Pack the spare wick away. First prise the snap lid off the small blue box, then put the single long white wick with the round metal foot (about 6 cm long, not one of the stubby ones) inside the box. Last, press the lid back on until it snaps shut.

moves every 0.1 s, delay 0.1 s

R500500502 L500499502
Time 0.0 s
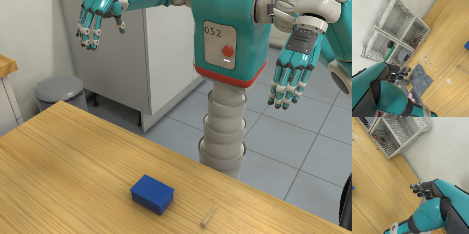C538 R467565390500600500445500416063t510492581i514569582m503570583r492570580l481569568e458564442 L537574361500600500555500583063t510508581i514431582m503430583r492430580l481431568e579579387

Rm500499500
Ri499500500m500487499r500493501l500499501
Ri497500500m500471490r500472496l501484505
Ri496500500m501464475r501460481l504464497
Rm501473472r502466465l505459479
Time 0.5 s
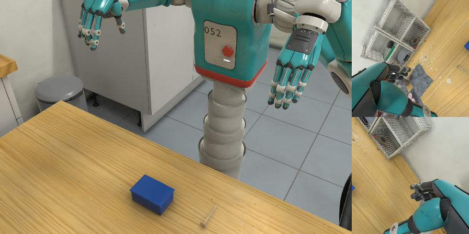C538 R467565390500600500445500416053t510492581i511569582m503541573r492543576l483551572e458564442 L537574361500600500555500583063t510508581i514431582m503430583r492430580l481431568e579579387

Rm501488479r502484468l503474470
Rr501497481l501492475
Rm500499495r500500494l500500490
Rm500499497
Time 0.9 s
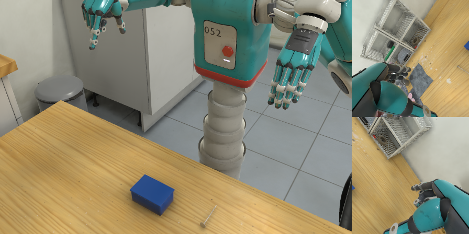C538 R467565390500600500445500416047t510492581i510569582m504529552r494527544l486525542e458564442 L537574361500600500555500583063t510508581i514431582m503430583r492430580l481431568e579579387

Rl500500498 Lm500501500
Rl500501498 Li499500500m500513499r500507501l500501501
Li497500500m500529490r500528496l501516505
Li496500500m501536475r501542478l504536497
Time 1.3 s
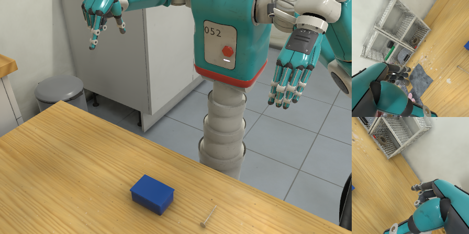C538 R467565390500600500445500416047t510492581i510569582m504528550r493527544l486526540e458564442 L537574361500600500555500583060t510508581i513431582m503444581r492440581l482435570e579579387

Lm501527471r502534465l505541479
Lr501516471l503526470
Ll501508475
Lm500501495l500500490
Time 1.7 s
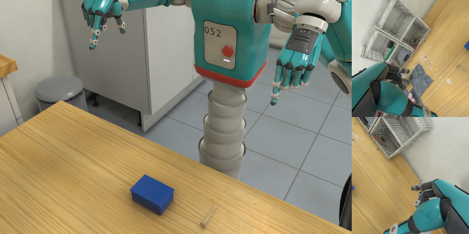C538 R467565390500600500445500416047t510492581i510569582m504528550r493527544l486526540e458564442 L537574361500600500555500583047t510508581i510431582m504471553r493474547l486475544e579579387

Lr500500498
R502509499498500498500 L495508501502500503500l501500499e503505502
R506525494497500496500e495512504 L487520500504500507500e508508505
R509538490495500493500e492517507 L481531499507500511500r500500499e510511507
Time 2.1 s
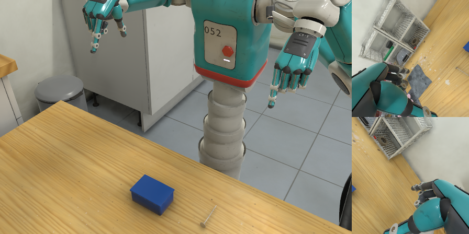C538 R468570388503600498445500416047t510492581i510569582m504528550r493527544l486526540e457566442 L535578361495600503555500583047t510508581i510431582m504471549r493474546l486475541e581581388

R510545488495500492500e495524506 L478537499509500514500r500500499l500500499e507518508
R511549487494500491500 L476540499509500515500r500500499e501524508
R511549486494500491500 L475540498509500515500r500500499
R511549487494500491500 L475540499509500514500r500500499l500500499
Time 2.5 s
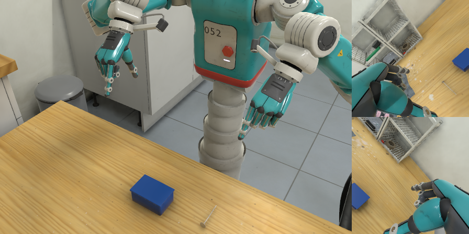C538 R473590382515598490445500416047t510492581i510569582m504528550r493527544l486526540e456578444 L524594360475595516555500583047t510508581i510431582m504471549r493474544l486475540e582590391

R511548487494500492500 L476540499509500514500
R511549487494500492500 L476540499509500515500
R511549487494500491500 L476540498509500515500
R511547487494500491500 L476541498509500514500
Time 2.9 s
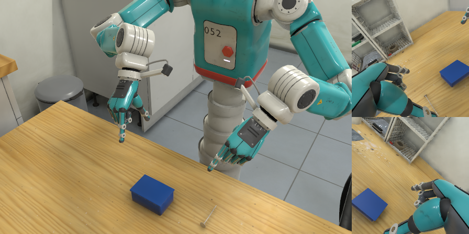C538 R478611375527595482445500416047t510492581i510569582m504528550r493527544l486526540e460591446 L513611359456585529555500583047t510508581i510431582m504471549r493474544l486475539e578600396

R510544488495500493500 L475541499509500514500
R508536491496500494500 L476538499509500514500
R506527494496500495500 L478535499508499513500
R504516497 L482529500506499510500
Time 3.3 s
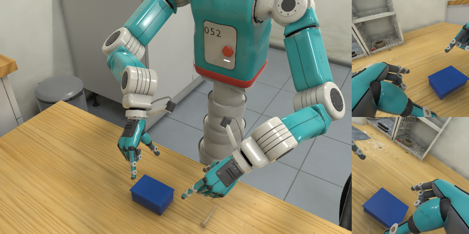C538 R481626370536590476445500416047t510492581i510569582m504528550r493527544l486526540e465599446 L503627358440570540555500583047t510508581i510431582m504471549r493474544l486475539e569608400

R502507499499501499500 L487522501505500508500
L492513501503500505500
hold
hold
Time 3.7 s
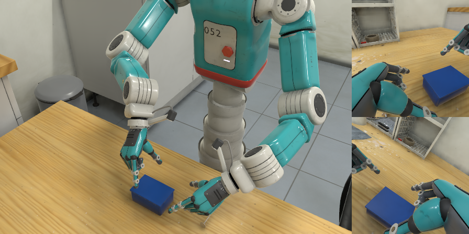C538 R482628370536590475444500417047t510492581i510569582m504528550r493527544l486526540e466600446 L499634358435563543555500583047t510508581i510431582m504471549r493474544l486475539e564610401

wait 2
R500499502
R500498503 L500498502
L500497503
hold
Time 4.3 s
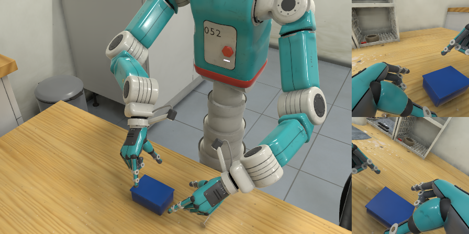C538 R482628370536590475444500417047t510492581i510569582m504528550r493527544l486526540e466600446 L499633358435563543555500584047t510508581i510431582m504471549r493474544l486475539e564610401

R500499502
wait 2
R504504498500499500500 L497506502
R510511491 L491517504
R512515489 L487520506
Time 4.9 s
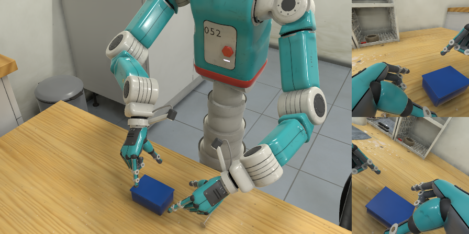C538 R483629369536590476445500416047t510492581i510569582m504528550r493527544l486526540e468601445 L498635359435563543555500584047t510508581i510431582m504471549r493474544l486475539e562611402

R510515491 L486517507
R506513496 L487512508500500500500
R503512500 L488508509
R501508502 L492503508
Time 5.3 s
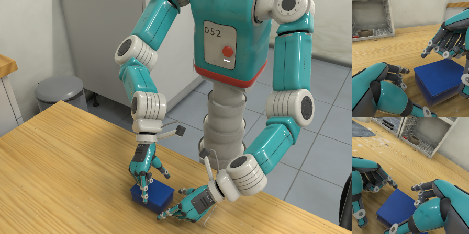C538 R486636365536590476445500416047t510492581i510569582m504528550r493527544l486526540e473602442 L492642361435563543555500584047t510508581i510431582m504471549r493474544l486475539e557612403

R500503502500499500500
L499499502
L500499502
hold
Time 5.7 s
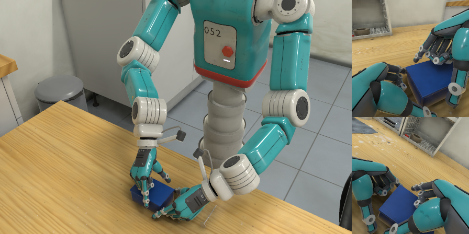C538 R487638365537590476446500416047t510492581i510569582m504528550r493527544l486526540e473602442 L491643362435563543555500584047t510508581i510431582m504471549r493474544l486475539e556612403

hold
Rt500507501i500495501 Lt500493501i500505501
hold
Rt500507501i500494501 Lt500493501i500506501
Rt500505500i500495500 Lt500495500i500505500
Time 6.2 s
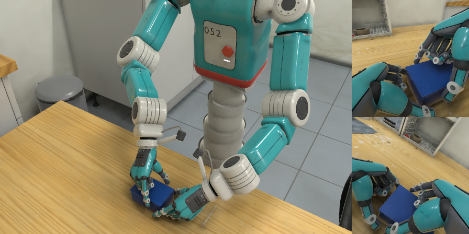C538 R487638365537590476446500416037t510499582i510564583m504528550r493527544l486526540e473602442 L491643362435563543555500584038t510501582i510436583m504471549r493474544l486475539e557612403

Rt500504500i500495500 Lt500496500i500505500
Ri500496500 Li500504500
Rt500503500i500496500 Lt500497500i500504500
Rt501513500i501487500m500500498r500500498l500500499 Lt500495500i500505500
Rt501522498i502478498l501500498 Lt501486500i501514500m501500498r500500498l500499499
Rt501525498i502476498 Lt501476497i502523497l501500498
Rt501526496i502475496m501500498r500500498l501500498 Lt501475497i502524497l501500498
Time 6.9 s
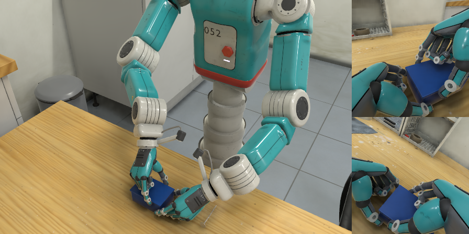C538 R487638365537590476446500416031t510503582i510559583m504528548r493527542l486526538e473602442 L491643362435563543555500584030t510497582i510442583m504471548r493474542l486474538e557612403

Lt501475496i502524496m500500498r500500498l501500498
Rm500500498r500500498l500500498
Rm500500498r500500498 Lm500500498r500500498l500500498
Lm500500498r500500498
hold
R500498502t502525496i501475496m500500498r500500498l500500498
Lm500500498r500499499l500499499
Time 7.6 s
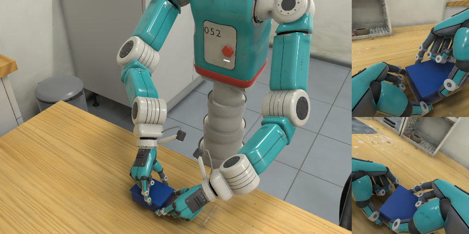C538 R486637365537590476446500416031t510503582i510559583m504529544r494526539l486526535e473602442 L491643362435563543555500584030t510496582i510442583m504471545r493474539l486474535e557612403

R500497502
R500496502
R500496502m500501499r500501500l500501500
R500496502
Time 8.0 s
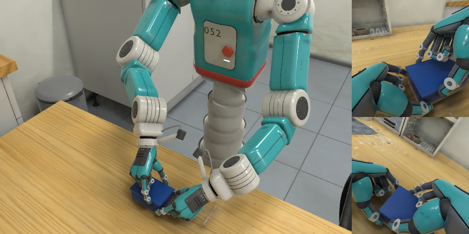C538 R487637365537590476446500416031t510503582i509559583m504529543r494526537l486526534e473602442 L491643362435563543555500583030t511496582i511442583m504471543r494473538l486473534e557612403

R500496502 Lm500499499r500499499l500499499
R499495502
R499494502
R500494503 Lt501476496
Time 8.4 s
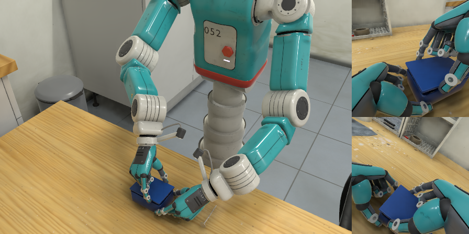C538 R486635365537590476446500416031t511503582i509559583m504529542r494527537l486527534e472601442 L491643362435563543555500583030t510496582i510442583m504470542r494472538l486472534e557612403

R501492502 Lt501489499i501512499
R500490502 Lt501500500i500499500
R500488502t500525496m500500499r500501499 Lt500502500i500497500
R500486502 Lt500504500i500496500
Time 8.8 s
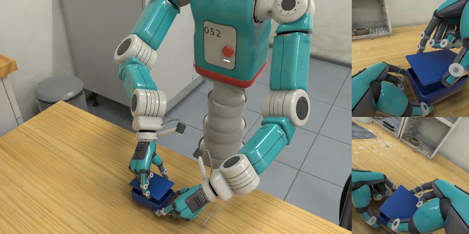C538 R486632365537590476446500416031t511503582i509559583m504530542r494527537l486527534e471600442 L491643362435563543555500584033t511498582i510440583m504470542r494472537l486472534e557612403

R500489502 Lt500510499i500491499m500501502r500500501l500500501
Lt500509499m500500504l500502503
Lm500500504r500501504l500501502
R501499502 Lm500500504r500500503l500501503
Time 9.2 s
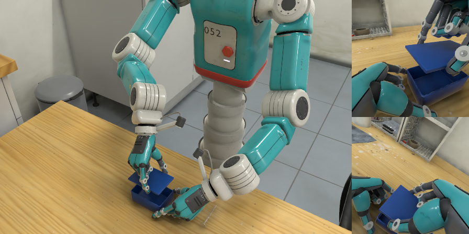C538 R486629365537590476446500416031t510503582i509559583m504529541r494528537l486527534e471600442 L491643362435563543555500584047t510508581i510431582m504471545r494473539l485474536e557612403

Lm500501503r500500502
Rt499525496 Ll501500502
hold
Lm500500501
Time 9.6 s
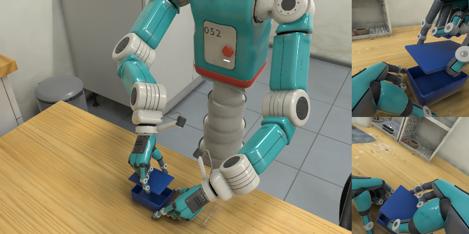C538 R486629365537590476446500416031t509503582i509559583m504529541r494528537l486527534e471600442 L491643362435563543555500584047t510508581i510431582m504472548r494473541l486474538e557612403

Lt500500499i500500499r500500501l500500501
Li500500498r500501502
Lr500501502
Rt503525496 Lr500500501
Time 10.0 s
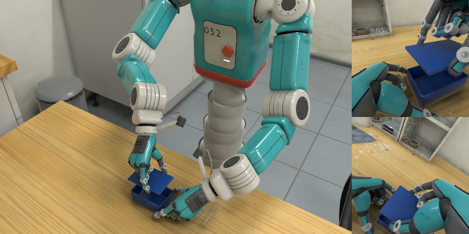C538 R487629365537590476446500416031t508503582i509559583m504529541r494528537l486527534e471600442 L491643362435563543555500584046t510508580i510432580m504472549r494473543l486474539e557612403

Lr500500501
hold
R498499503 L502498501
R491498507 L508493497
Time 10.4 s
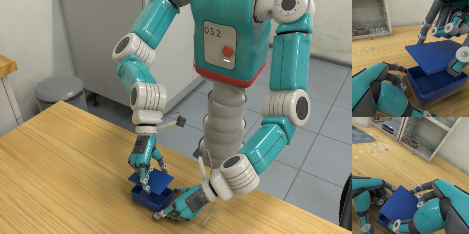C538 R486629365537590476446500416031t509503582i509559583m504529541r494528537l486527534e471600442 L491643362435563543555500584047t510508580i510431580m504472549r494473544l486474539e557612403

R483497512 L514488494500498499500t500497498i500504498
R475496518 L515489495501492495500t500490494i500512493
R469495522e477496519 L512492498502486491500t500489492
R464494525 L509494501503481487500t499490494i500510495
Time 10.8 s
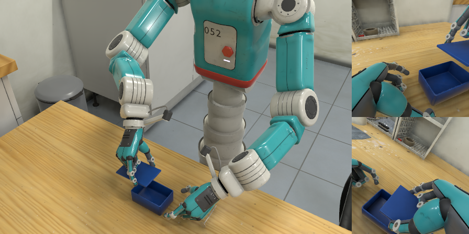C538 R477628371537590476446500416031t509503582i509559583m504529541r494528537l486527534e463600449 L496639359435567537546495589033t511499576i510442574m504472549r494473544l486474539e563612403

R463494526 L508495502504477485500t499491496i500509498
R467495523 L508495502504475484500t500489499i501512500
R472496519 L508495502503474484500t501488499i501510500
R480497514 L508496501503474484500t501490500i500505500
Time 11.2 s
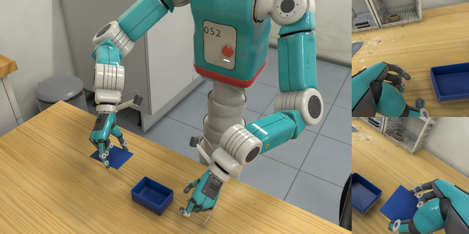C538 R462626380537590476446500416031t509503582i509559583m504529541r494528537l486527534e455598458 L500638359442579520511484598015t510488572i511454573m504472549r494473544l486474539e563614405

R487497510 L509497501503474484500t500499500i500501499
R494498506 L509497501503474483500t500498499i501508497m500500499r500500499
L508496501503475483500t501500500i500501500m499500500r499500500
L508496501504475484500t501499500
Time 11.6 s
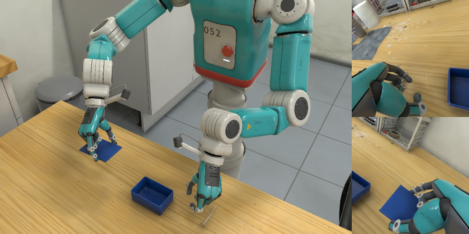C538 R459625383537590476446500416031t509503582i509559583m504529541r494528537l486527534e454597461 L503637359459591505470482594008t511483572i512459571m504472548r494473543l486474539e556614406

L508497501504475484500t501495498i501503499r500500499
L508497501503475483500t500499500i500499500r501500500
L507497501503475483500i500499501
L507498501504476484500r500500501
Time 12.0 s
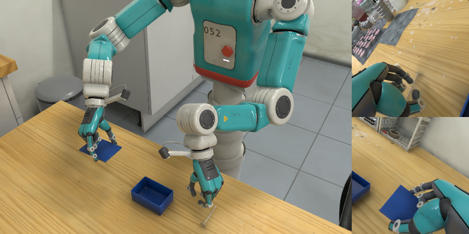C538 R459625383537590476446500416031t509503582i509559583m504529541r494528537l486527534e454597461 L507636359481598498435489575006t511481571i512458572m503472549r494474543l486474539e545610404

R501499501 L507500501504478485500
L509503499502482488500
R501499501 L511506498501487492500
L512509497501494496500
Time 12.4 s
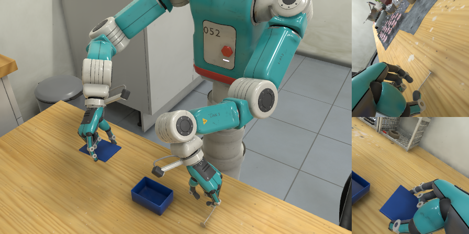C538 R459625383537590476446500416031t509503582i509559583m504529541r494528537l486527534e454597461 L510638358499600499416500555008t511482572i512457573m503472549r494474544l486474539e537605403

L510511497
L506508498500500500500
hold
L502499501
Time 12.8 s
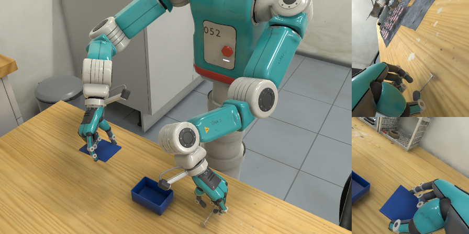C538 R459625383537590476446500416031t509503582i509559583m504529541r494528537l486527534e454597461 L513641357500600499415500553008t511482572i512457573m503472549r494474544l486474539e537604402

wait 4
R502499501 L502499502
hold
L502499501
L502499501
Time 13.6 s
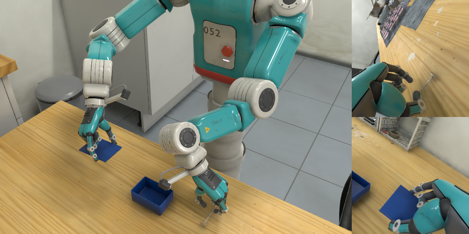C538 R459625383537590476446500416031t509503582i509559583m504529541r494528537l486527534e454597461 L513641357500600499415500553008t511482572i512457573m503472549r494474544l486474539e538605402

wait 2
L502502501
L502507501
L502509502501500500500
L502508502
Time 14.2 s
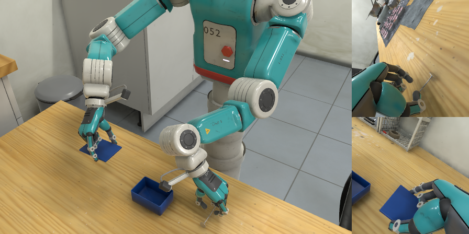C538 R459625383537590476446500416031t509503582i509559583m504529541r494528537l486527534e454597461 L513643357500600500415500553008t511482572i512457573m503472549r494474544l486474539e537605403

L502506501
L502506501
L502504502
L502501502
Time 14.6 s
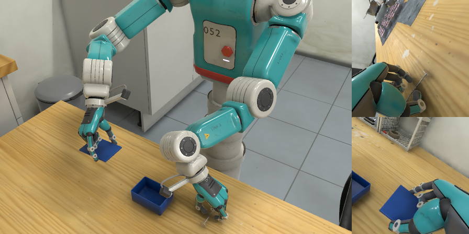C538 R459625383537590476446500416031t509503582i509559583m504529541r494528537l486527534e454597461 L513647356500600500415500553008t511482572i512457573m503472549r494474544l486474539e537605403

hold
Lt500494500i500505500m501500500
R502500500
Li500505500
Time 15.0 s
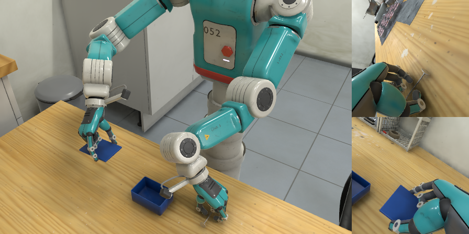C538 R459625383537590476446500416031t509503582i509559583m504529541r494528537l486527534e454597461 L513647357500600500415500553002t511478572i512460573m504472549r494474544l486474539e537605403

R501499501 Li500505500
Lt500499500i500505500
Lt500498500i501505500
Lt500497500
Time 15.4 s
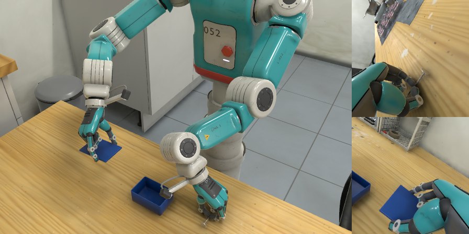C538 R459625383537590476446500416031t509503582i509559583m504529541r494528537l486527534e454597461 L513647357500600500415500553000t511476572i512466573m504472549r494474544l486474539e537605403

Lt500501500i500501500
Lt500498498i500503498r500500499
Lt501496497i501505497m500500498r500500498l500500499
Lt501495497i501504497l500500498
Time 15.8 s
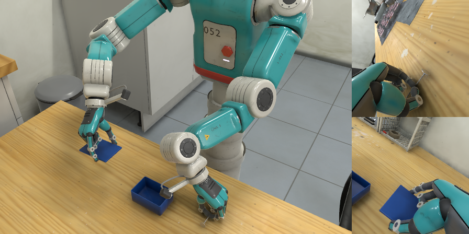C538 R459625383537590476446500416031t509503582i509559583m504529541r494528537l486527534e454597461 L513647357500600500415500553000t511475571i513467572m505472548r494474543l486474539e537605403

Lt501495498i501504498m500500498r500500498
Lm500500498r500500498
Lm500500498l500500498
Lm500500498r500500498
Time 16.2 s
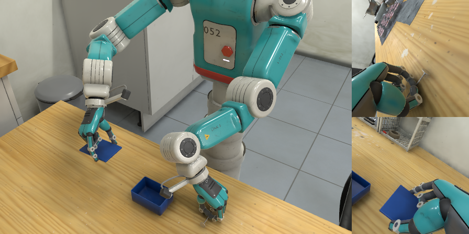C538 R459625383537590476446500416031t509503582i509559583m504529541r494528537l486527534e454597461 L513647357500600500415500553000t512474571i514467572m505471545r494474540l486474536e537605403

Lm500500498
L502494502
L501485502
L499479502500503500500t501495498i499504497m500499499r500499499l500499499
L495477503500509500500
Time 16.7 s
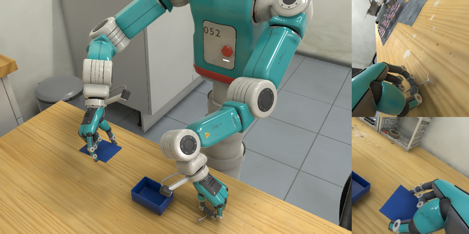C538 R459625383537590476446500416031t509503582i509559583m504529541r494528537l486527534e454597461 L513643357500600500416500554000t511474571i514468572m505471544r494474539l486474535e538605403

L490481505500516500500
L486486506500524501500i498503498r500499499
L484489507500529501500
L483490507500530500500i498504498
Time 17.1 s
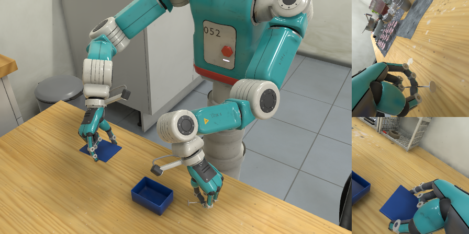C538 R459625383537590476446500416031t509503582i509559583m504529541r494528537l486527534e454597461 L508636358500600501433499574000t511474571i515468572m505471543r494472538l486473534e540607403

L482492507500530500500e505500497
L481494508500530500500i499505497e505499496
L482495507500530501500t502495498
L481497507500530501500
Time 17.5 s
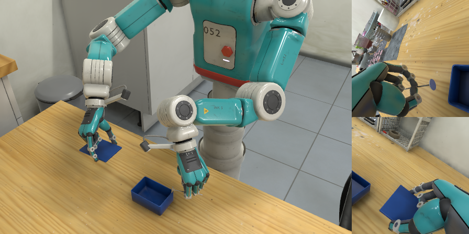C538 R459625383537590476446500416031t509503582i509559583m504529541r494528537l486527534e454597461 L500633361500600500471500596000t511474572i515468572m505470543r494472538l486473534e543607402

L481499507500530501500
L481500508500530500500
L482501507500529500500
L483502507500528501500
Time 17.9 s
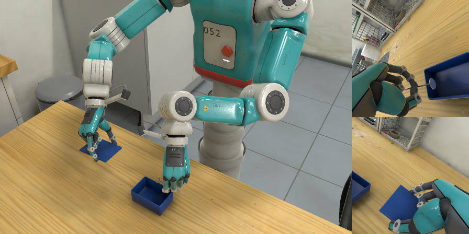C538 R459625383537590476446500416031t509503582i509559583m504529541r494528537l486527534e454597461 L491633364500600500515500599000t511474572i514468573m505470543r494472538l486473534e544607402

L486502506500525501500
L488502505500521501500
L490501504500516500500
L494500503500511500500
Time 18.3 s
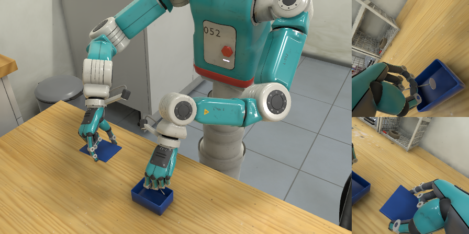C538 R459625383537590476446500416031t509503582i509559583m504529541r494528537l486527534e454597461 L485634366500600500547500588000t511474572i514468573m505470543r494472538l486473534e544607401

L497499502500507500500
hold
hold
L501501501
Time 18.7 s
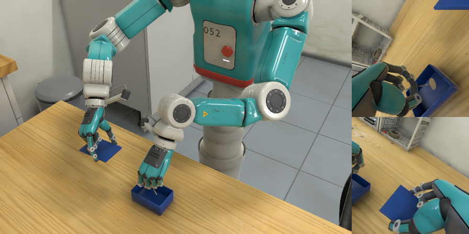C538 R459625383537590476446500416031t509503582i509559583m504529541r494528537l486527534e454597461 L483634366500600500555500584000t511474572i514468573m505470543r494472538l486473534e544606400

L501505501
L501509501i500505496
L501510501
L501509501
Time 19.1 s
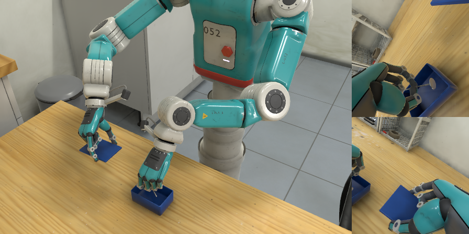C538 R459625383537590476446500416031t509503582i509559583m504529541r494528537l486527534e454597461 L483637366500600501555499584000t510474572i513468573m505470543r494472538l486473534e544607401

L501507501t502495499i502507495
L502506501t501496499i501505496
L502503501t500499500i500502499
L502499501t500501500i500499500
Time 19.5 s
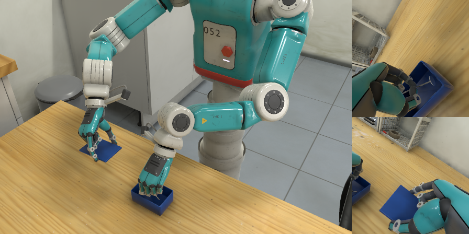C538 R459625383537590476446500416031t509503582i509559583m504529541r494528537l486527534e454597461 L483640367500600501555500584000t510474572i513468573m505470543r494472538l486473534e544608402

L501496501t500504500i499497501
L501495501t500506500i499495500
Lt501505500i499492500m500501502r500501503l500500501
Lt501501500i499495500m500501503l501502502
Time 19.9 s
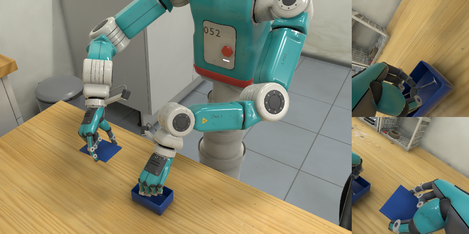C538 R459625383537590476446500416031t509503582i509559583m504529541r494528537l486527534e454597461 L483639367500600501555500584001t510478572i512464573m505471543r494472538l486473534e544607402

Lm500500504l500501502
Lm500500504
Lr500500501l500500501
Lr500500503l500500503
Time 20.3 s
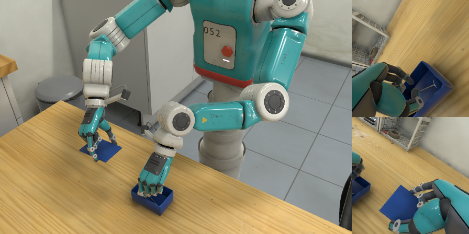C538 R459625383537590476446500416031t509503582i509559583m504529541r494528537l486527534e454597461 L483639367500600501555500584002t511478572i512460573m505471548r494473541l486474536e544607402

hold
L502492500
L504483499
L507481497502500505500
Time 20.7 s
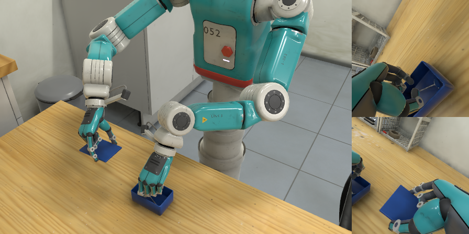C538 R459625383537590476446500416031t509503582i509559583m504529541r494528537l486527534e454597461 L483637366500600501555500584002t511478572i512460573m505471548r494473544l486474539e544607401

L511486495507500513500
R507500498500500499500 L516493492512500518500
R514502493499500498500 L520497489514500521500e527502496
R522504487498500497500 L522498488514500523500
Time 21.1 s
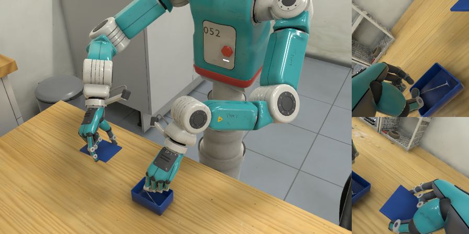C538 R460626382538589476446500416031t509503582i509559583m504529541r494528537l486527534e455598459 L488632364481597513555500584002t511478572i512460573m505471548r494473544l486474539e553608399

R529505483497500497500 L523498488514500523500
R535507480497500496500 L522498488514500522500
R538508477497500495500 L520499489513500521500
R536508478497499496500 L517499491512499519500
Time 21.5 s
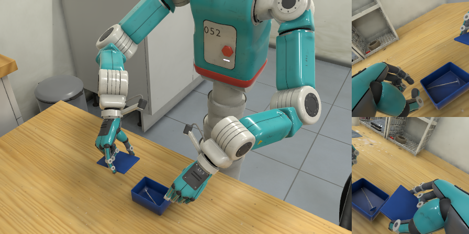C538 R473628374543586473446500416031t509503582i509559583m504529541r494528537l486527534e462601451 L496631359452582531555500584002t511478572i512460573m505471548r494473544l486474539e562609400

R532508481 L514498493510499516500
R525507486 L510498495507500512500
R518506491 L507499497505500508500
R511503495 L504499500503500505500
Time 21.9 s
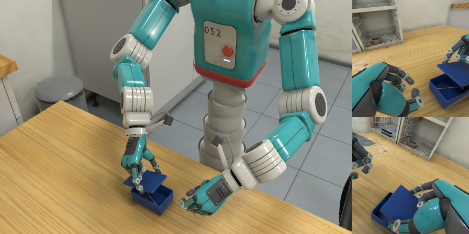C538 R485632366545585472447500415031t509503582i509559583m504529541r494528537l486527534e471602444 L501631355436565540554501584002t511478572i512460573m505471548r494473544l486474539e564609400

hold
hold
hold
hold
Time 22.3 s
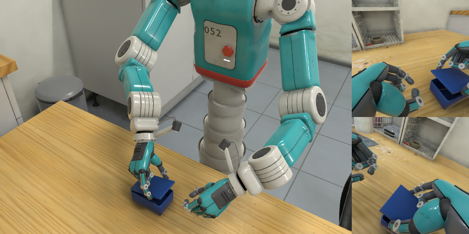C538 R487633364545585471447500415031t509503582i509559583m504529541r494528537l486527534e472602444 L501631355434562542554501584002t511478572i512460573m505471548r494473544l486474539e564609400

hold
R499499503 L499499502
hold
L499499502
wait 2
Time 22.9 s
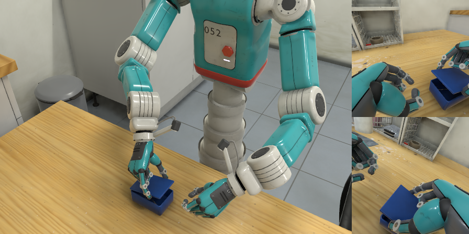C538 R487633365545585471447500415031t509503582i509559583m504529541r494528537l486527534e471602444 L501631355434562542554501584002t511478572i512460573m505471548r494473544l486474539e564609400

R500500502501501502500
R500500502502501504500
R501501502504500506500
R501502502505500508500
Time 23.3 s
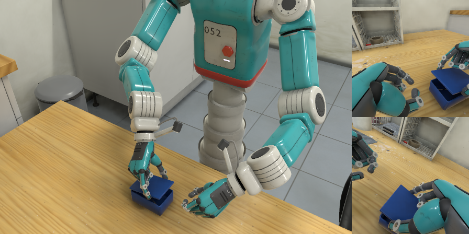C538 R487633365540588474446500416031t509503582i509559583m504529541r494528537l486527534e472602443 L501631355434563542554501584002t511478572i512460573m505471548r494473544l486474539e564609400

R501502501505500509500
R501502501505500509500
R501502502505500508500
R501501502504501506500
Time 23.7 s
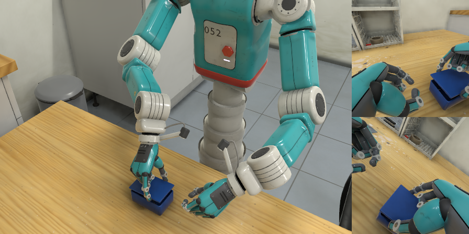C538 R487635365529594481446500416031t509503582i509559583m504529541r494528537l486527534e474600440 L501631355434563542554501584002t511478572i512460573m505471548r494473544l486474539e564609400

R500502502
R500503502501500501500
R500504502
R500504502
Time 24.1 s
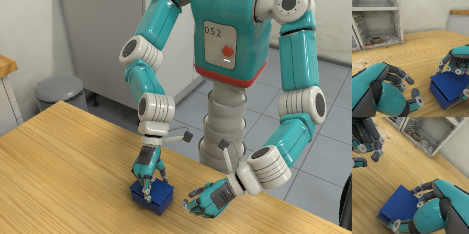C538 R487636365526595483445500416031t509503582i509559583m504529541r494528537l486527534e476600439 L501631355434563542554501584002t511478572i512460573m505471548r494473544l486474539e564609400

R500503502
hold
hold
R500499502t502520498i503481498
R500498502t501507500i501493500
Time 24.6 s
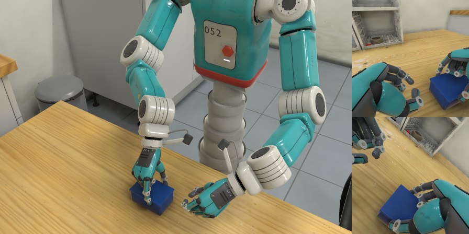C538 R487637365526595483446500416032t509503582i509559583m504529541r494528537l486527534e476600439 L501631355434563542554501584002t511478572i512460573m505471548r494473544l486474539e564609400

R500497502t500499500i500501500
R500496502t500497500i499503500e497496498
R500494502t500495500i499505500e497495498
R500491503t500501501i500498501m500499508r500498507l501499505
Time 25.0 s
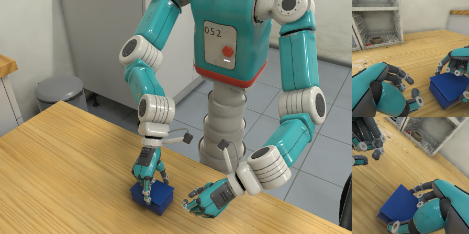C538 R487636365526595483446500416037t509499582i509563583m504529541r494528537l486527534e475599439 L501631355434563542554501584002t511478572i512460573m505471548r494473544l486474539e564610400

R498490504t501515500i501485500m500499506r500499506l501499504
R495492505t501526498i502475498m500500503r500500503l500500502
R494494506t500506499i500496499m500501502r500500502l500500502
R494496506t500506499i500493499m500500502
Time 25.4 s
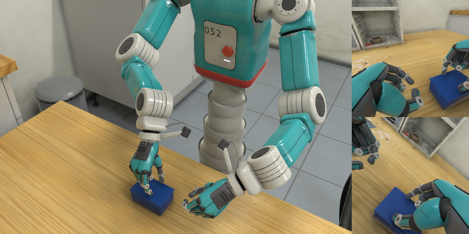C538 R485633366526595483446500416010t510517582i510545582m504529547r494527542l486526538e472599440 L501631355434563542554501584002t511478572i512460573m505471548r494473544l486474539e564610400

R495499505t500507500i500497500
R496500504t500509500i501490500
R498500503t501505499i501493499
R499500503t501513495i502484494m500500498r500500498l500500498
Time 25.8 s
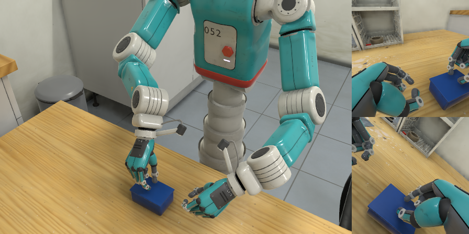C538 R483633367526595483446500416002t510522582i511540583m504528549r494526543l486526539e471599441 L501631355434563542554501584002t511478572i512460573m505471548r494473544l486474539e564610400

R500501502t500502499i500498499m500501500r499500500l500499500
R500501502t500509498i501494498m500500499r500500499l500500499
R500501502t501514494i502489495m500500498r500500499l500500499
R500501502t502517492i503485492r500500498
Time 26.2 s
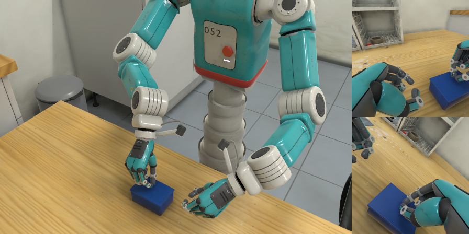C538 R483634367526595483446500416000t510528580i511534581m504529547r494526542l486526538e471599441 L501631355434563542554501584002t511478572i512460573m505471548r494473544l486474539e564610400

R500502502t500498501i499502501m500500502r500500501l500500501
R500502502t502506498i501495498m500500501r500500501l500500501
R500502502t502499501i500501501m500500502r500500502
R501503502t502509497i501492497m500500499r500501500l500500499
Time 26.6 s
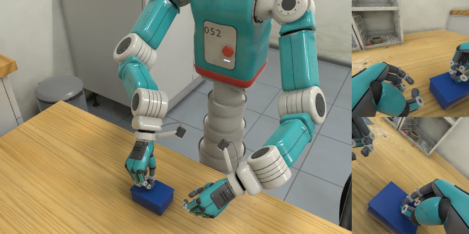C538 R483635367526595483446500416000t510528581i512535581m504529548r494526543l486526539e472600441 L501631355434563542554501584002t511478572i512460573m505471548r494473544l486474539e564610400

R501503502t500496502i499503502m500500501r500500501l500500501
R500503502t500496501
R500504502t500495502
R500506502500500500500t500494501i499504500
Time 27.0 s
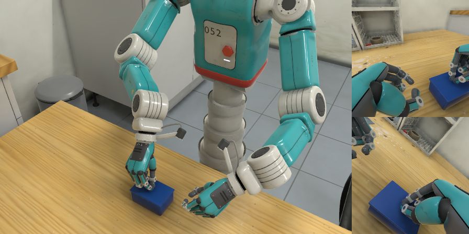C538 R483635367526595482446499416000t510528581i511535582m504529549r494526544l486526539e472600441 L501631355434563542554501584002t511478572i512460573m505471548r494473544l486474539e564609400

R500507502t500493502
R500508502t500492502i499505501
hold
Rt500491503i499505502
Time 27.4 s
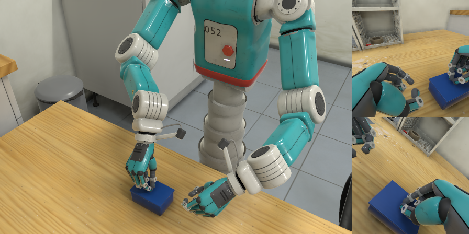C538 R483636367526595482446499416000t510528581i511536582m504529549r494526544l486526540e472600441 L501631355434563542554501584002t511478572i512460573m505471548r494473544l486474539e563609400

Rt500490503
Rt500489503i499506502
Rt500488503i499507502
R500506502 L503495499t500511501i499489499
R501503502t499487503i498508502 L507487496t499521502i498477502
R501500502t499486503i498509502 L510481494t500524506i499475507
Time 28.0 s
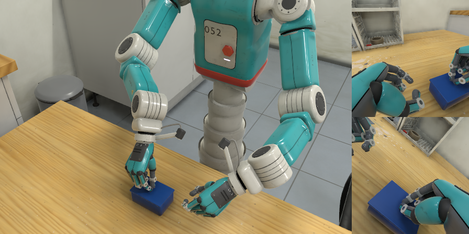C538 R483636367526595482446499416000t510527581i511536582m504529549r494526544l486526540e472600441 L502629354434563542554501584016t511487574i510450574m505471548r494473544l486474539e564609399

R501497502t499486502 L512480495t500521506
R501493503t499487502 L510483497i501491503
R501488503i499502500 Lt499506501
R498482504t500494499i500507499 Li500498500
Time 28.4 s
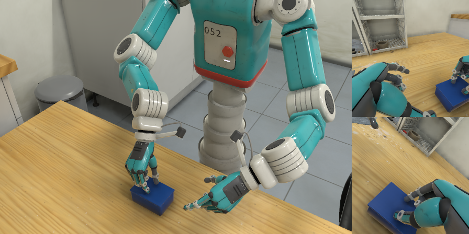C538 R484633367526595483446500416013t509513584i510544584m504529549r494526544l486526540e471600441 L506623352434563542554501584046t510507580i510431580m505471548r494473544l486474539e567607398

R493477507t500487498i500518498 L500499502
R487473510t500480498i500525498
R483471513
R482473513
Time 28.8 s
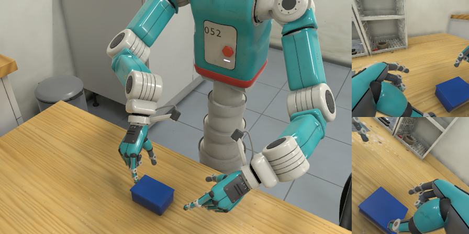C538 R479623370526595483446500416042t509496582i509567582m504529549r494526544l486526540e466597444 L506623352434563542554501584047t510508579i510430580m505471548r494473544l486474539e567607398

R484478512e485489506
R490485509
R495493505
hold
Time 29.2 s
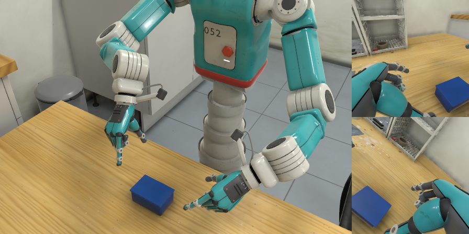C538 R474616373526595483446500416047t509492581i509569582m504529549r494526544l486526540e461594446 L506623352434563542554501584047t510508579i510430580m505471548r494473544l486474539e567607398

hold
hold
hold
R500499502
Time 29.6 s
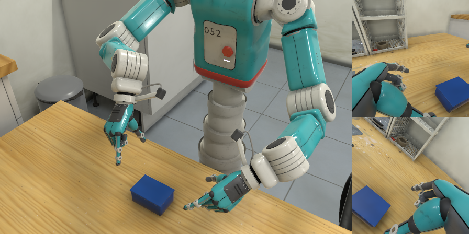C538 R474616373526595483446500416047t509492581i509569582m504529549r494526544l486526540e461594446 L506623352434563542554501584047t510508579i510430580m505471548r494473544l486474539e567607398

hold
hold
hold
hold
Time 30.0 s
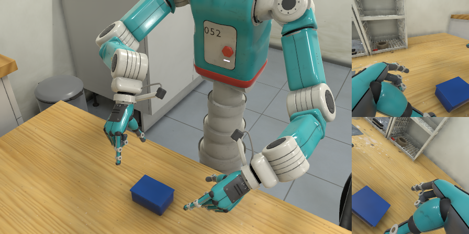C538 R474616373526595483446500416047t509492581i509569582m504529549r494526544l486526540e461594446 L506623352434563542554501584047t510508579i510430580m505471548r494473544l486474539e567607398

done
